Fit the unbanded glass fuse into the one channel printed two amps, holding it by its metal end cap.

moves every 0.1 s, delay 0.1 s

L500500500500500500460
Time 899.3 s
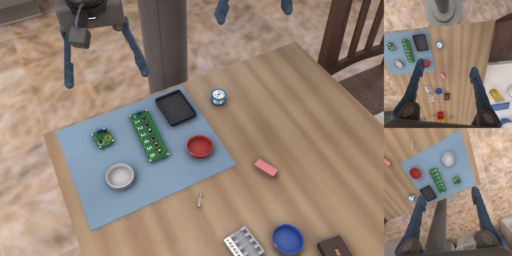C553 R458624374500600500402500479124e378548395 L529613406500600500598500521124e606558439

L499502496500497500460
L499504490500492501460
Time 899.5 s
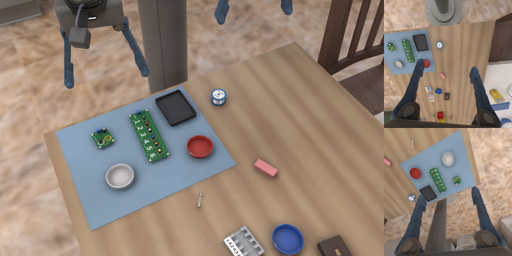C553 R458624374500600500402500479124e378548395 L529613406500600500598500521124e606558439

L497509481500485502500
L495512472500477504460
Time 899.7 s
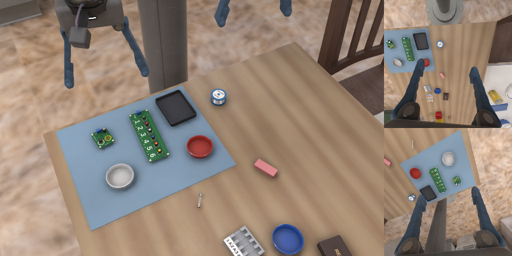C553 R458624374500600500402500479124e378548395 L529613404499600500597501526115e605558438

L493516464500471504460
L491519458500466505460
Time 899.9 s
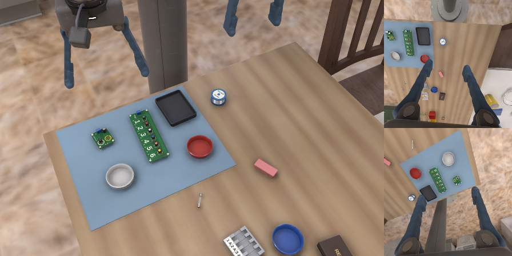C553 R458624374500600500402500479124e378548395 L528615400497600500592503538077e604560437

L489521455499463505460
L488522453499461506468
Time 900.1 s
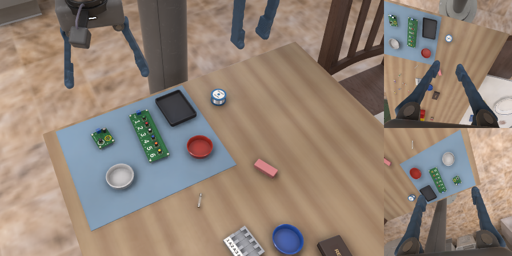C553 R458624374500600500402500479124e378548395 L527618395495600500586504551045e603563435

L486523453499461506500
L485523453499461506500e481530483
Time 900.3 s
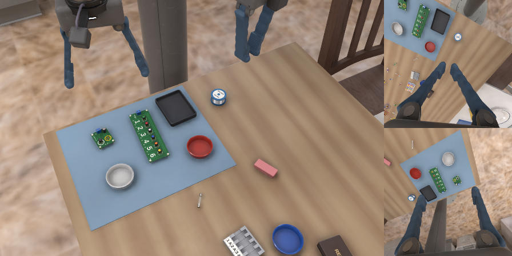C553 R458624374500600500402500479124e378548395 L525622385492600498568507573013e600567432

L485524453499461505500
L484524454499461505500
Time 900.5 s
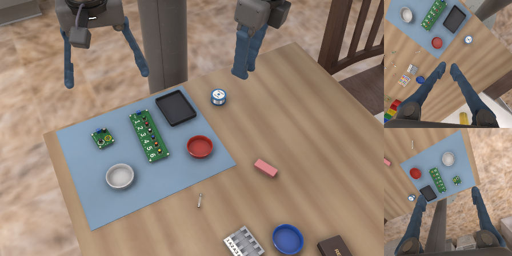C553 R458624374500600500402500479124e378548395 L522626377489599496551509586013e597572429

L483524454499460505500
L483524454499460506500
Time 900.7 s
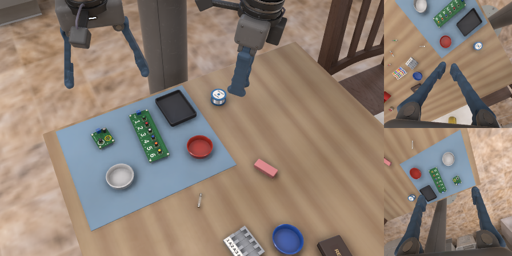C553 R458624374500600500402500479124e378548395 L520630370488599494530509595013e593576426

L482525455498460506500
L482526456498461506500
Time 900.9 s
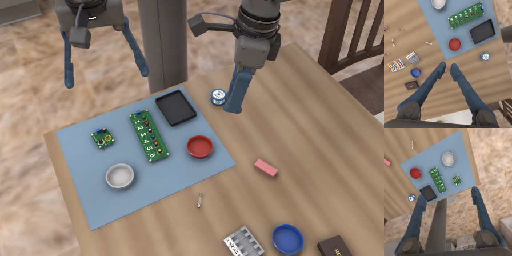C553 R458624374500600500402500479124e378548395 L517633364487599492513510599013e589580423

L482527457498461505500e469529487
L482527457499461505500e467529487
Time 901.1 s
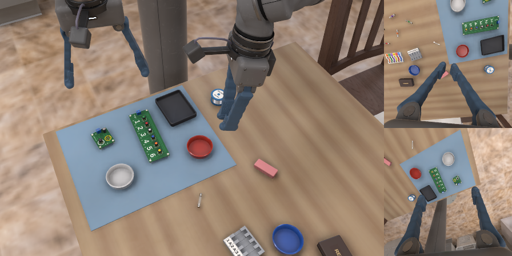C553 R458624374500600500402500479124e378548395 L514638355486598488485510598013e585585421

L482529458499461505500
L481529460499461505500
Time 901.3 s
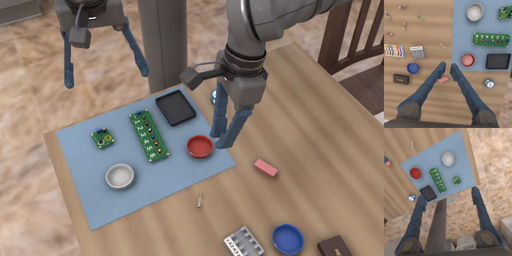C553 R458624374500600500402500479124e378548395 L511643348486598485464509593013e579589418

L481531462498460505500e465518490
L482532463498460505500e465511490
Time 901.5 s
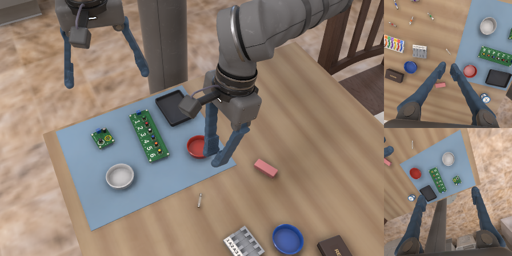C553 R458624374500600500402500479124e378548395 L508648342487598482444508582013e573593416

L483534465498460506500e465510491
L484536468498461506500e464509492
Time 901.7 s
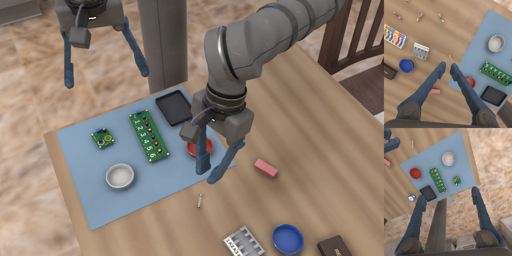C553 R458624374500600500402500479124e378548395 L505653336489597479426506567013e567596414

L486537473499464505500e466510494
L489535479499468504500e471507495
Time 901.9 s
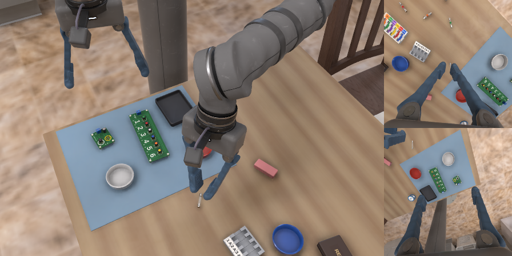C553 R458624374500600500402500479124e378548395 L502659331490597477413503550013e561597413

L493529486499475503500e479506497
L496523491498482502500
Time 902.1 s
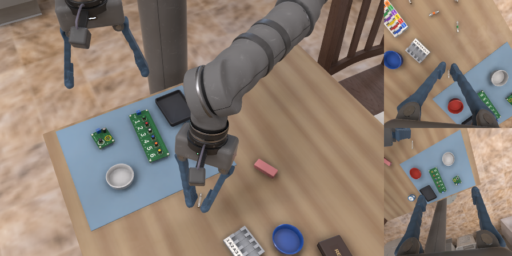C553 R458624374500600500402500479124e378548395 L501665327493597475406501533013e555598412

L498516495498489501500
L499511498499495501500
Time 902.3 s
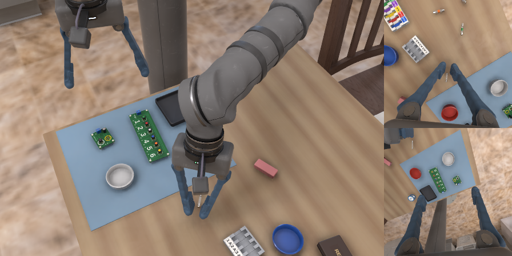C553 R458624374500600500402500479124e378548395 L500669326494596474403500524013e552599411

L499507499
hold
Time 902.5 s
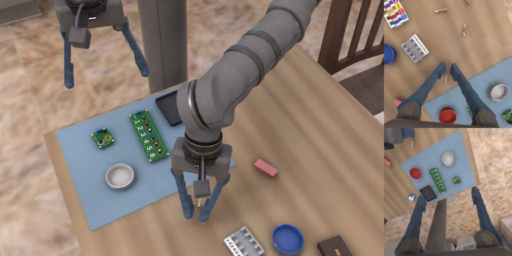C553 R458624374500600500402500479124e378548395 L500671326494596473402500521013e551600412

hold
hold
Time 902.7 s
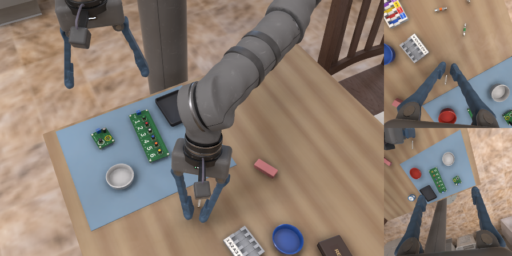C553 R458624374500600500402500479124e378548395 L500671326494596473402500521013e551601412

hold
L502503509500499500500
L504506516500498500500
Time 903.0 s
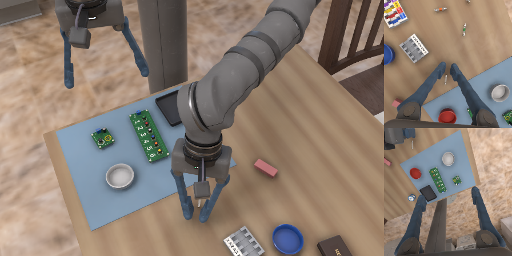C553 R458624374500600500402500479124e378548395 L500671326494596473402500521013e551601412

L504509516
L504509510500498500500
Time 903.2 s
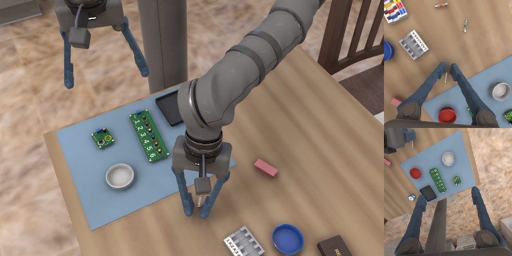C553 R458624374500600500402500479124e378548395 L501672329494596473402500520013e553602412

L501510504
L501511502
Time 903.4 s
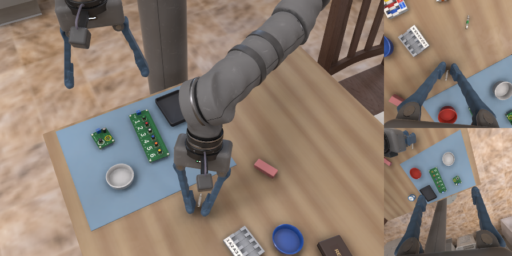C553 R458624374500600500402500479124e378548395 L501674330495596473402500519013e555603413

L500510501
L500507500
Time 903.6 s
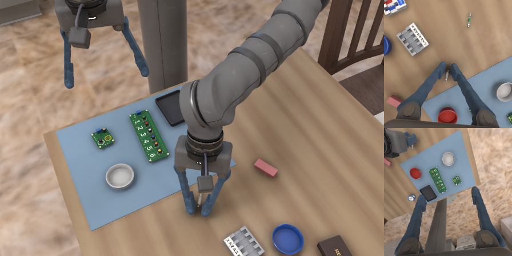C553 R458624374500600500402500479124e378548395 L501676330495596473402500518013e555604414

L500505500
hold
hold
L500505500500500500494
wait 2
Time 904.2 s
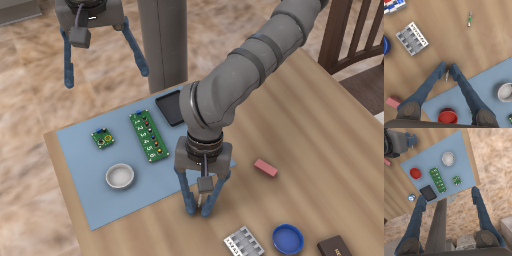C553 R458624374500600500402500479124e378548395 L501676330495596473402500518013e555604414

hold
hold
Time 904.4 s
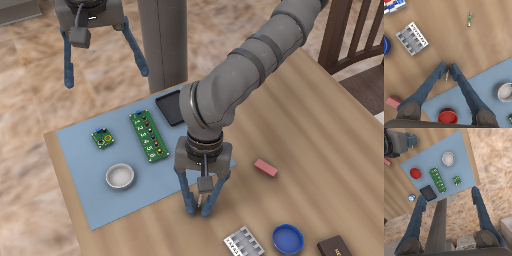C553 R458624374500600500402500479124e378548395 L501676330495596473402500518007e555604414

hold
hold
hold
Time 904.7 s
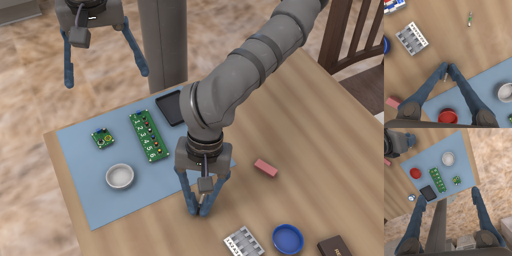C553 R458624374500600500402500479124e378548395 L501676330495596473402500518005e555604414

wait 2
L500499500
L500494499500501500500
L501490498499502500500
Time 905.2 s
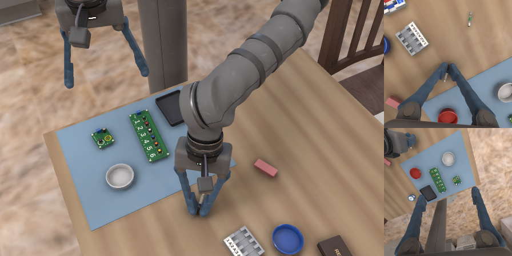C553 R458624374500600500402500479124e378548395 L501676330495596473402500518005e555604414

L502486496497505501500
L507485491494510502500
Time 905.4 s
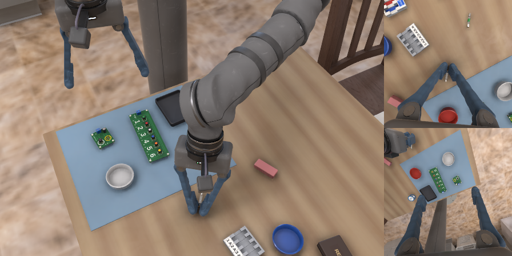C553 R458624374500600500402500479124e378548395 L501674330495596473402500520004e555604414

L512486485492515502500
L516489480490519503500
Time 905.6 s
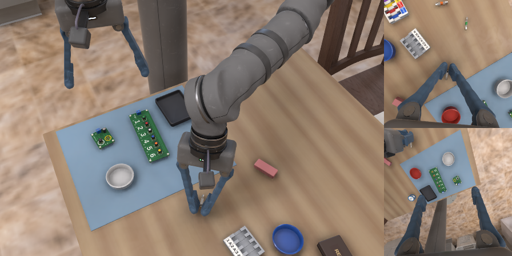C553 R458624374500600500402500479124e378548395 L502672329492595470403500525005e558603414

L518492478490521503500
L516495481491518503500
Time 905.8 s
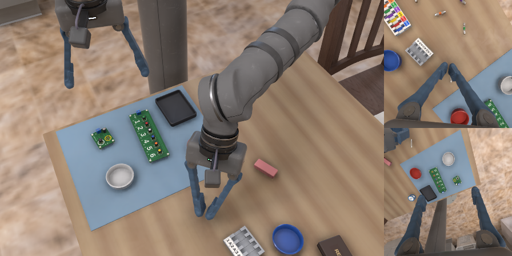C553 R458624374500600500402500479124e378548395 L505670325487593466407500536004e561603415

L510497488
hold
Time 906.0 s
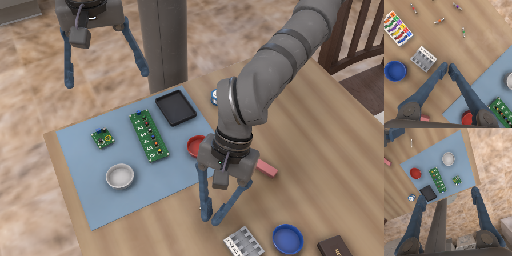C553 R458624374500600500402500479124e378548395 L508669322482591463411501546004e564603416

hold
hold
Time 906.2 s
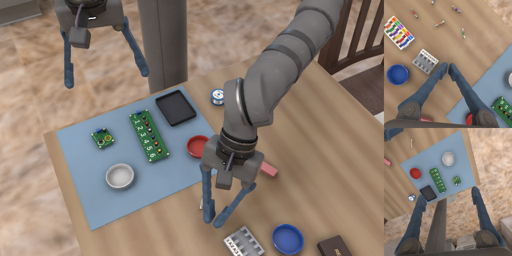C553 R458624374500600500402500479124e378548395 L508669321481590462412501547004e565604416

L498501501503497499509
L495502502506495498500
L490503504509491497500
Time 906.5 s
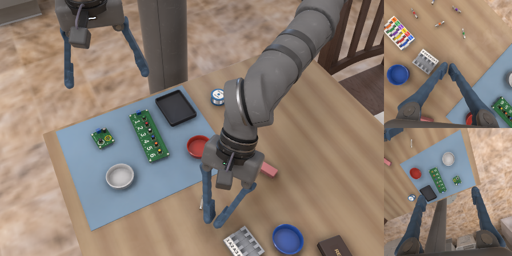C553 R458624374500600500402500479124e378548395 L508669321481591462412501547004e565604416

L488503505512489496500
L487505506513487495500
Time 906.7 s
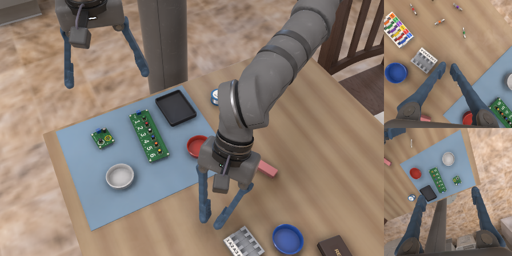C553 R458624374500600500402500479124e378548395 L507670322484593466410500543013e562602415

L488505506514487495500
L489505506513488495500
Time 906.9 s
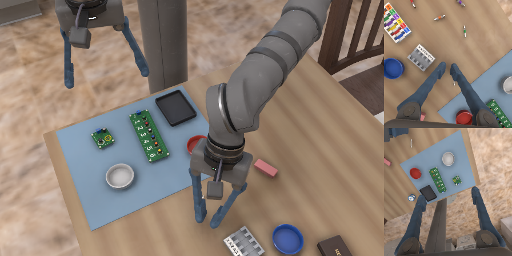C553 R458624374500600500402500479124e378548395 L505671323488595472407499537013e555600412

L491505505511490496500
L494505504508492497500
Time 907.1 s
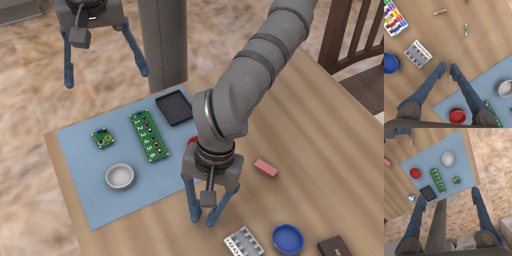C553 R458624374500600500402500479124e378548395 L503672324492597479405499530013e548598411

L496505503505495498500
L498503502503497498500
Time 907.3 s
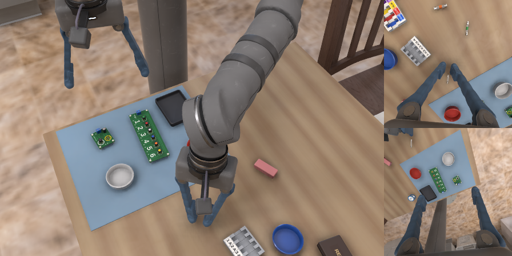C553 R458624374500600500402500479124e378548395 L502672324495599484403499525013e541597410

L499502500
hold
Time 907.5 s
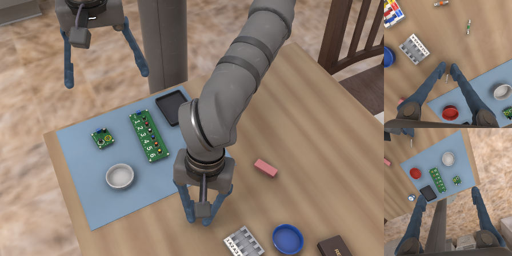C553 R458624374500600500402500479124e378548395 L501673325496599486403500523013e538596409

hold
hold
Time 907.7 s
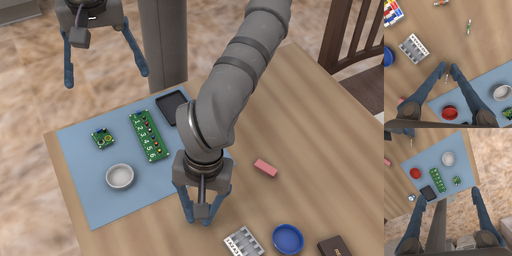C553 R458624374500600500402500479124e378548395 L501673325497599486403500523013e536596409

L500501507
L499501513500499500500
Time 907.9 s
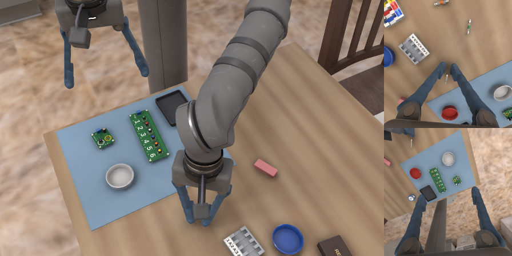C553 R458624374500600500402500479124e378548395 L501673325497599486403500523013e536596409

L500503515
L500504511
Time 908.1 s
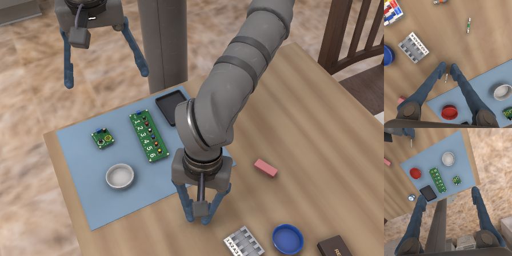C553 R458624374500600500402500479124e378548395 L501673326497599486403501522013e540597410

L500507506
L500509502
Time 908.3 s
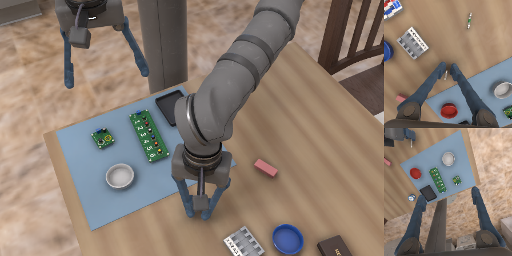C553 R458624374500600500402500479124e378548395 L501674329497599486402501522013e543597410

L500509501
L500507500
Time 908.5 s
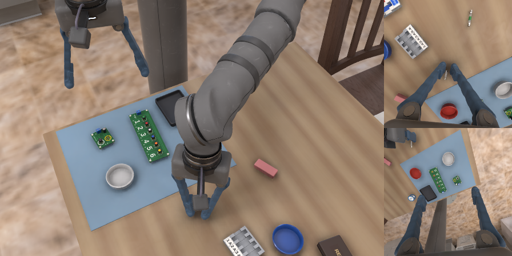C553 R458624374500600500402500479124e378548395 L501675329497599486402500522013e543598410

L500504500
L500504500
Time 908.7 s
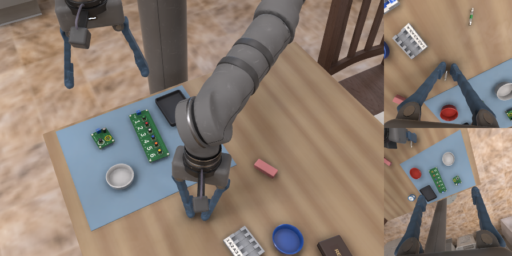C553 R458624374500600500402500479124e378548395 L501676329497599486402500522012e543599410

hold
hold
L500504500500500500494
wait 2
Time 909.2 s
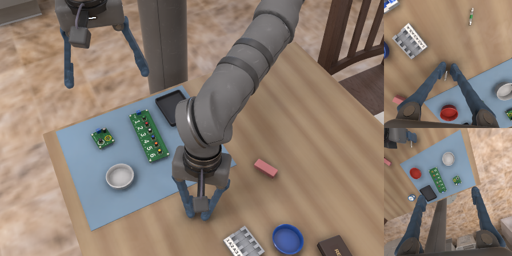C553 R458624374500600500402500479124e378548395 L501676329497599486402500522012e543599410

hold
hold
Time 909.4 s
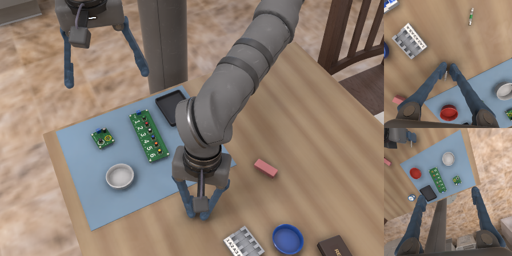C553 R458624374500600500402500479124e378548395 L501677329497599487402500522005e543599410

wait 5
L500499500
L500494499
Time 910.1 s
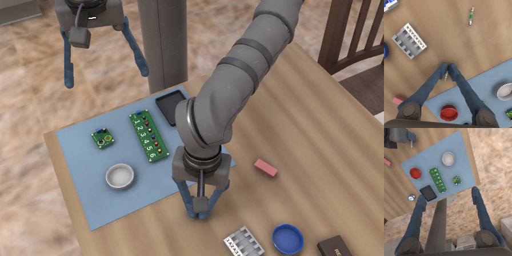C553 R458624374500600500402500479124e378548395 L501677329497599486402500522004e543599410

L501490498499502500500
L503486496497505500500
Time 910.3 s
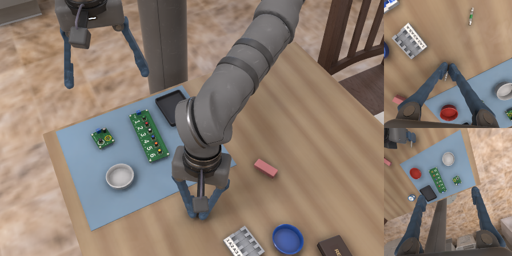C553 R458624374500600500402500479124e378548395 L501676329497599486402500522004e543599410

L508486492495511501500
L512486486493516501500
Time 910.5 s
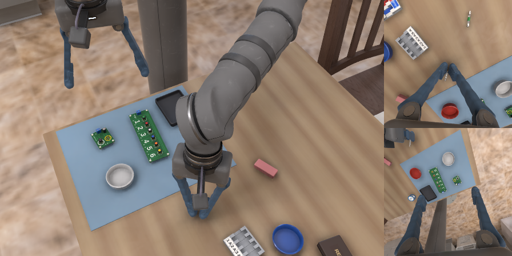C553 R458624374500600500402500479124e378548395 L501674329497599485403501525004e544598410

L515489482491520501500
L517492479490521501500
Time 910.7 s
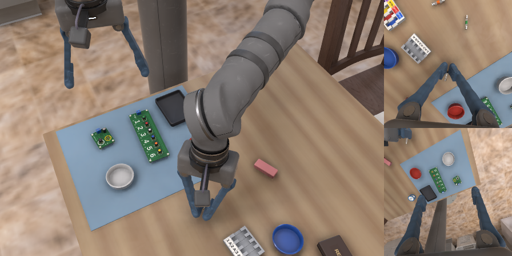C553 R458624374500600500402500479124e378548395 L504671326495598481406501534004e548597410

L518495479490522502500
L519497478490522502500
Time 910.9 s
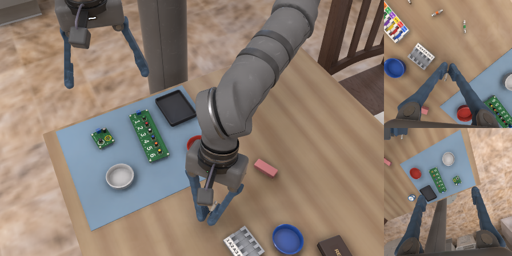C553 R458624374500600500402500479124e378548395 L506670323492597477411503545004e551597411

L519499479489522502500
L519501479489521501500
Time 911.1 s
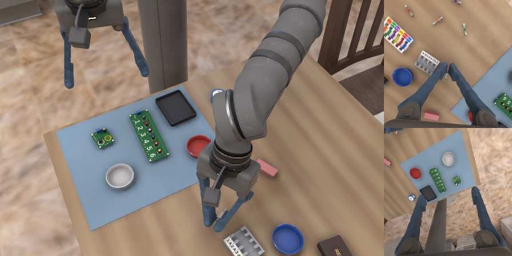C553 R458624374500600500402500479124e378548395 L510670319487595473417505556004e554597411

L518502481490520501500
L515502483492517501500
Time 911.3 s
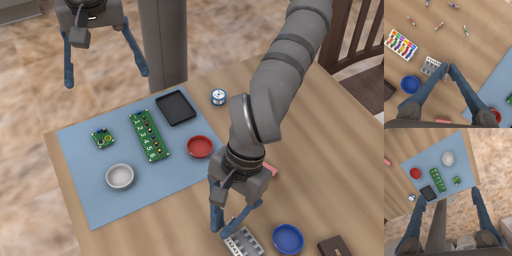C553 R458624374500600500402500479124e378548395 L513670316483593469424508565004e556598412

L512502486493514501500
L509502490494510501500
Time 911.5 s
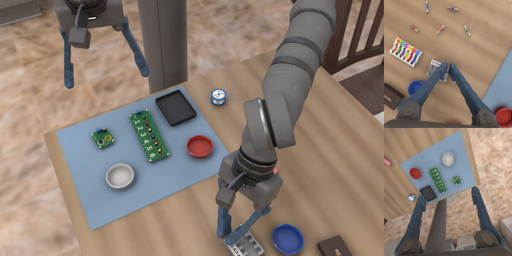C553 R458624374500600500402500479124e378548395 L515670313479592467431511572004e557599413

L506502493496507500500
L504502495497505500500
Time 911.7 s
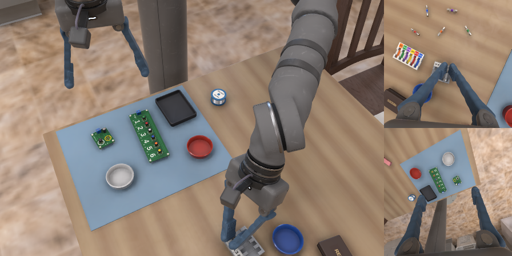C553 R458624374500600500402500479124e378548395 L516670312477591465435512575004e558600413

L503501497
L502501498
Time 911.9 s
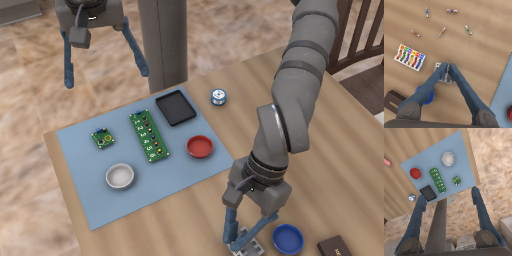C553 R458624374500600500402500479124e378548395 L517671311476590464438514577004e558600413

hold
hold
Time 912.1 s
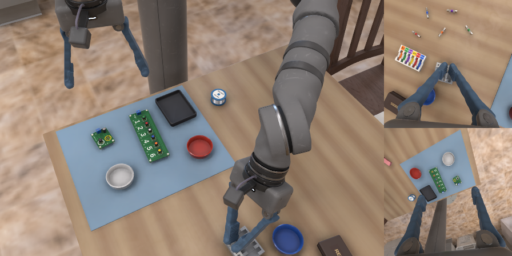C553 R458624374500600500402500479124e378548395 L518671310476590464438514577004e558600413

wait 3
L500502500
L501504500
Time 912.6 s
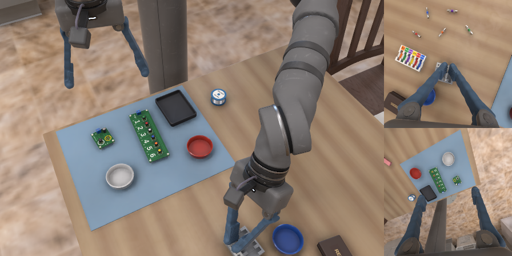C553 R458624374500600500402500479124e378548395 L517671310476590464438514577004e558600413

L501506500
L501506500
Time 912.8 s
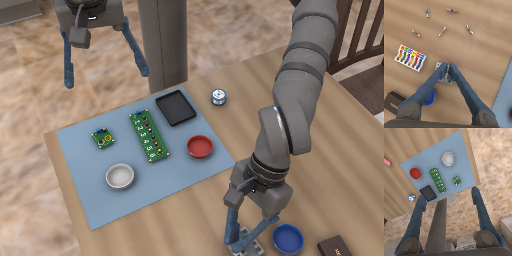C553 R458624374500600500402500479124e378548395 L518672310476590464438514577004e557600413

L501505500
L501503501
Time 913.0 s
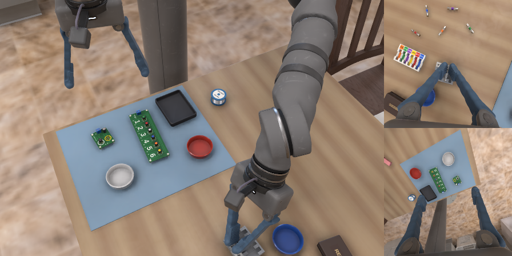C553 R458624374500600500402500479124e378548395 L518672310476590464438514577004e557601413

hold
hold
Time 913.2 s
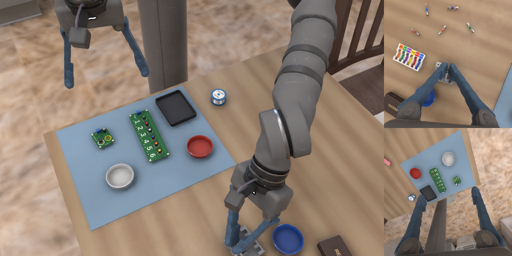C553 R458624374500600500402500479124e378548395 L518673311476590464438514577004e557601413

hold
L500501500500500500504
hold
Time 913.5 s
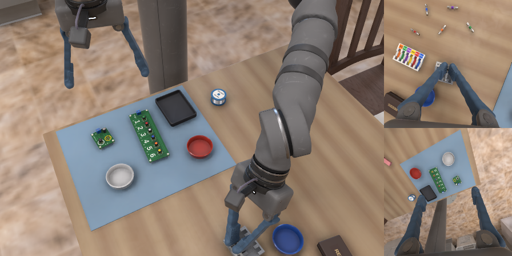C553 R458624374500600500402500479124e378548395 L518673311476590464438514577004e557601413

L500500500
hold
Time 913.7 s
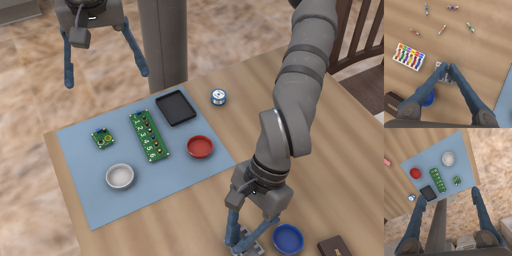C553 R458624374500600500402500479124e378548395 L518673311476590464438514577009e557601413

hold
hold
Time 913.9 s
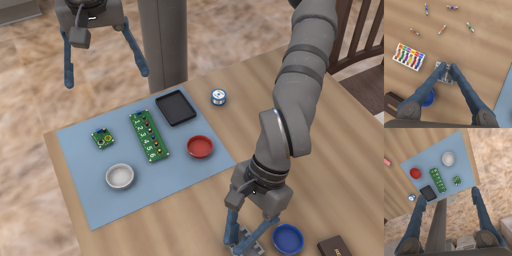C553 R458624374500600500402500479124e378548395 L518673311476590464438514577010e557601413

L500499500
L500496500
L500492500
L500482501
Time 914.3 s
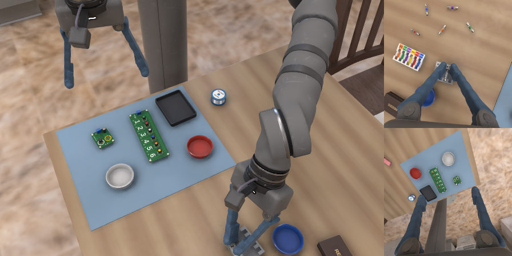C553 R458624374500600500402500479124e378548395 L518673311476590464438514577010e558601413

L501471502
L501459505
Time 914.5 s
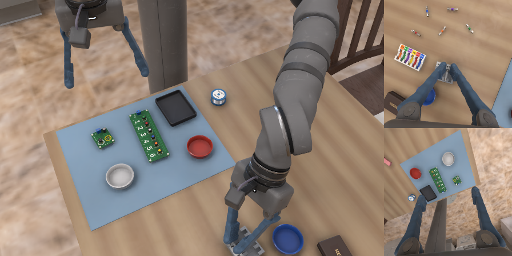C553 R458624374500600500402500479124e378548395 L518671311476590464438514577010e559600413

L501452508e522481501
L501448512
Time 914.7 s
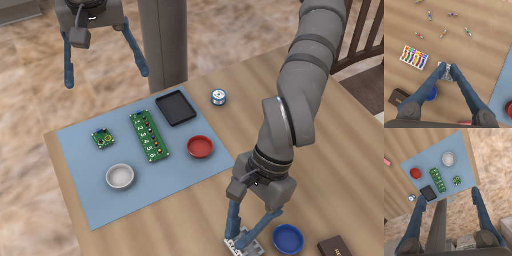C553 R458624374500600500402500479124e378548395 L518665311476590464438515577010e562598413

L501449516
L502456516
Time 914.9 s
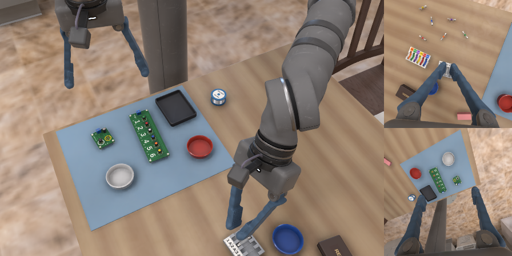C553 R458624374500600500402500479124e378548395 L518657313476590464438515577010e566594414

L502467515
L501480510
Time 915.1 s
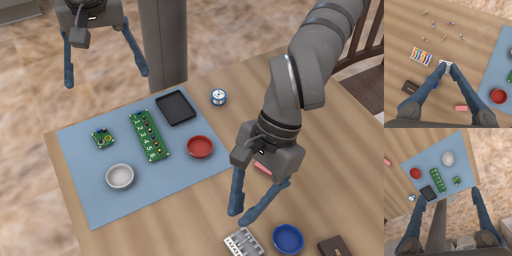C553 R458624374500600500402500479124e378548395 L519648316476590463438515577010e571591415

hold
hold
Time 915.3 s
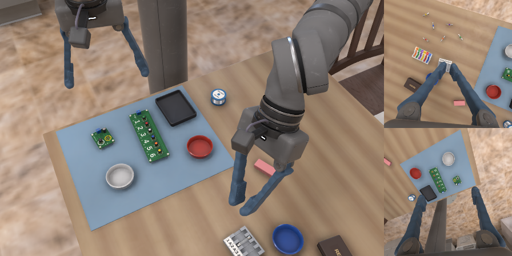C553 R458624374500600500402500479124e378548395 L519644318476590463438515577010e573589415

hold
hold
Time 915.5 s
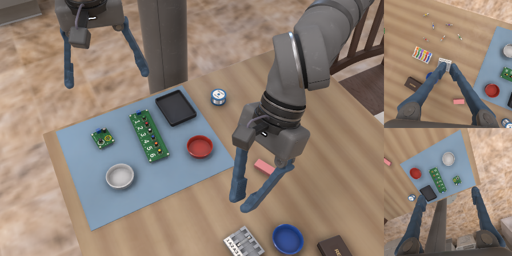C553 R458624374500600500402500479124e378548395 L519643318476590464438515577010e574588415

hold
hold
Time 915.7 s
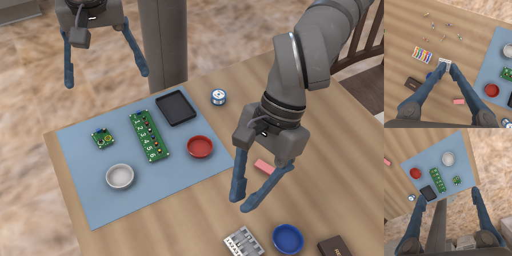C553 R458624374500600500402500479124e378548395 L519643318476590464438514577010e574588415

hold
hold
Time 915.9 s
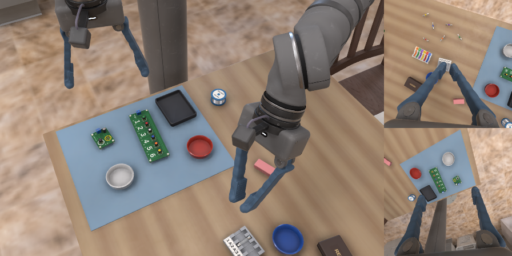C553 R458624374500600500402500479124e378548395 L519643318476590464438514577010e574588415

hold
hold
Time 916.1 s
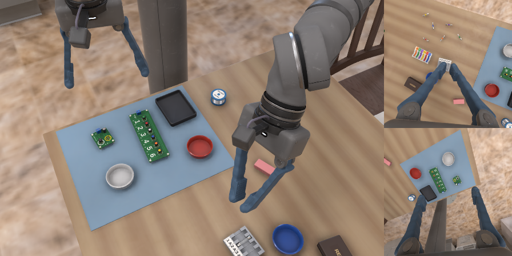C553 R458624374500600500402500479124e378548395 L519643318476590464438514577010e574588415

done
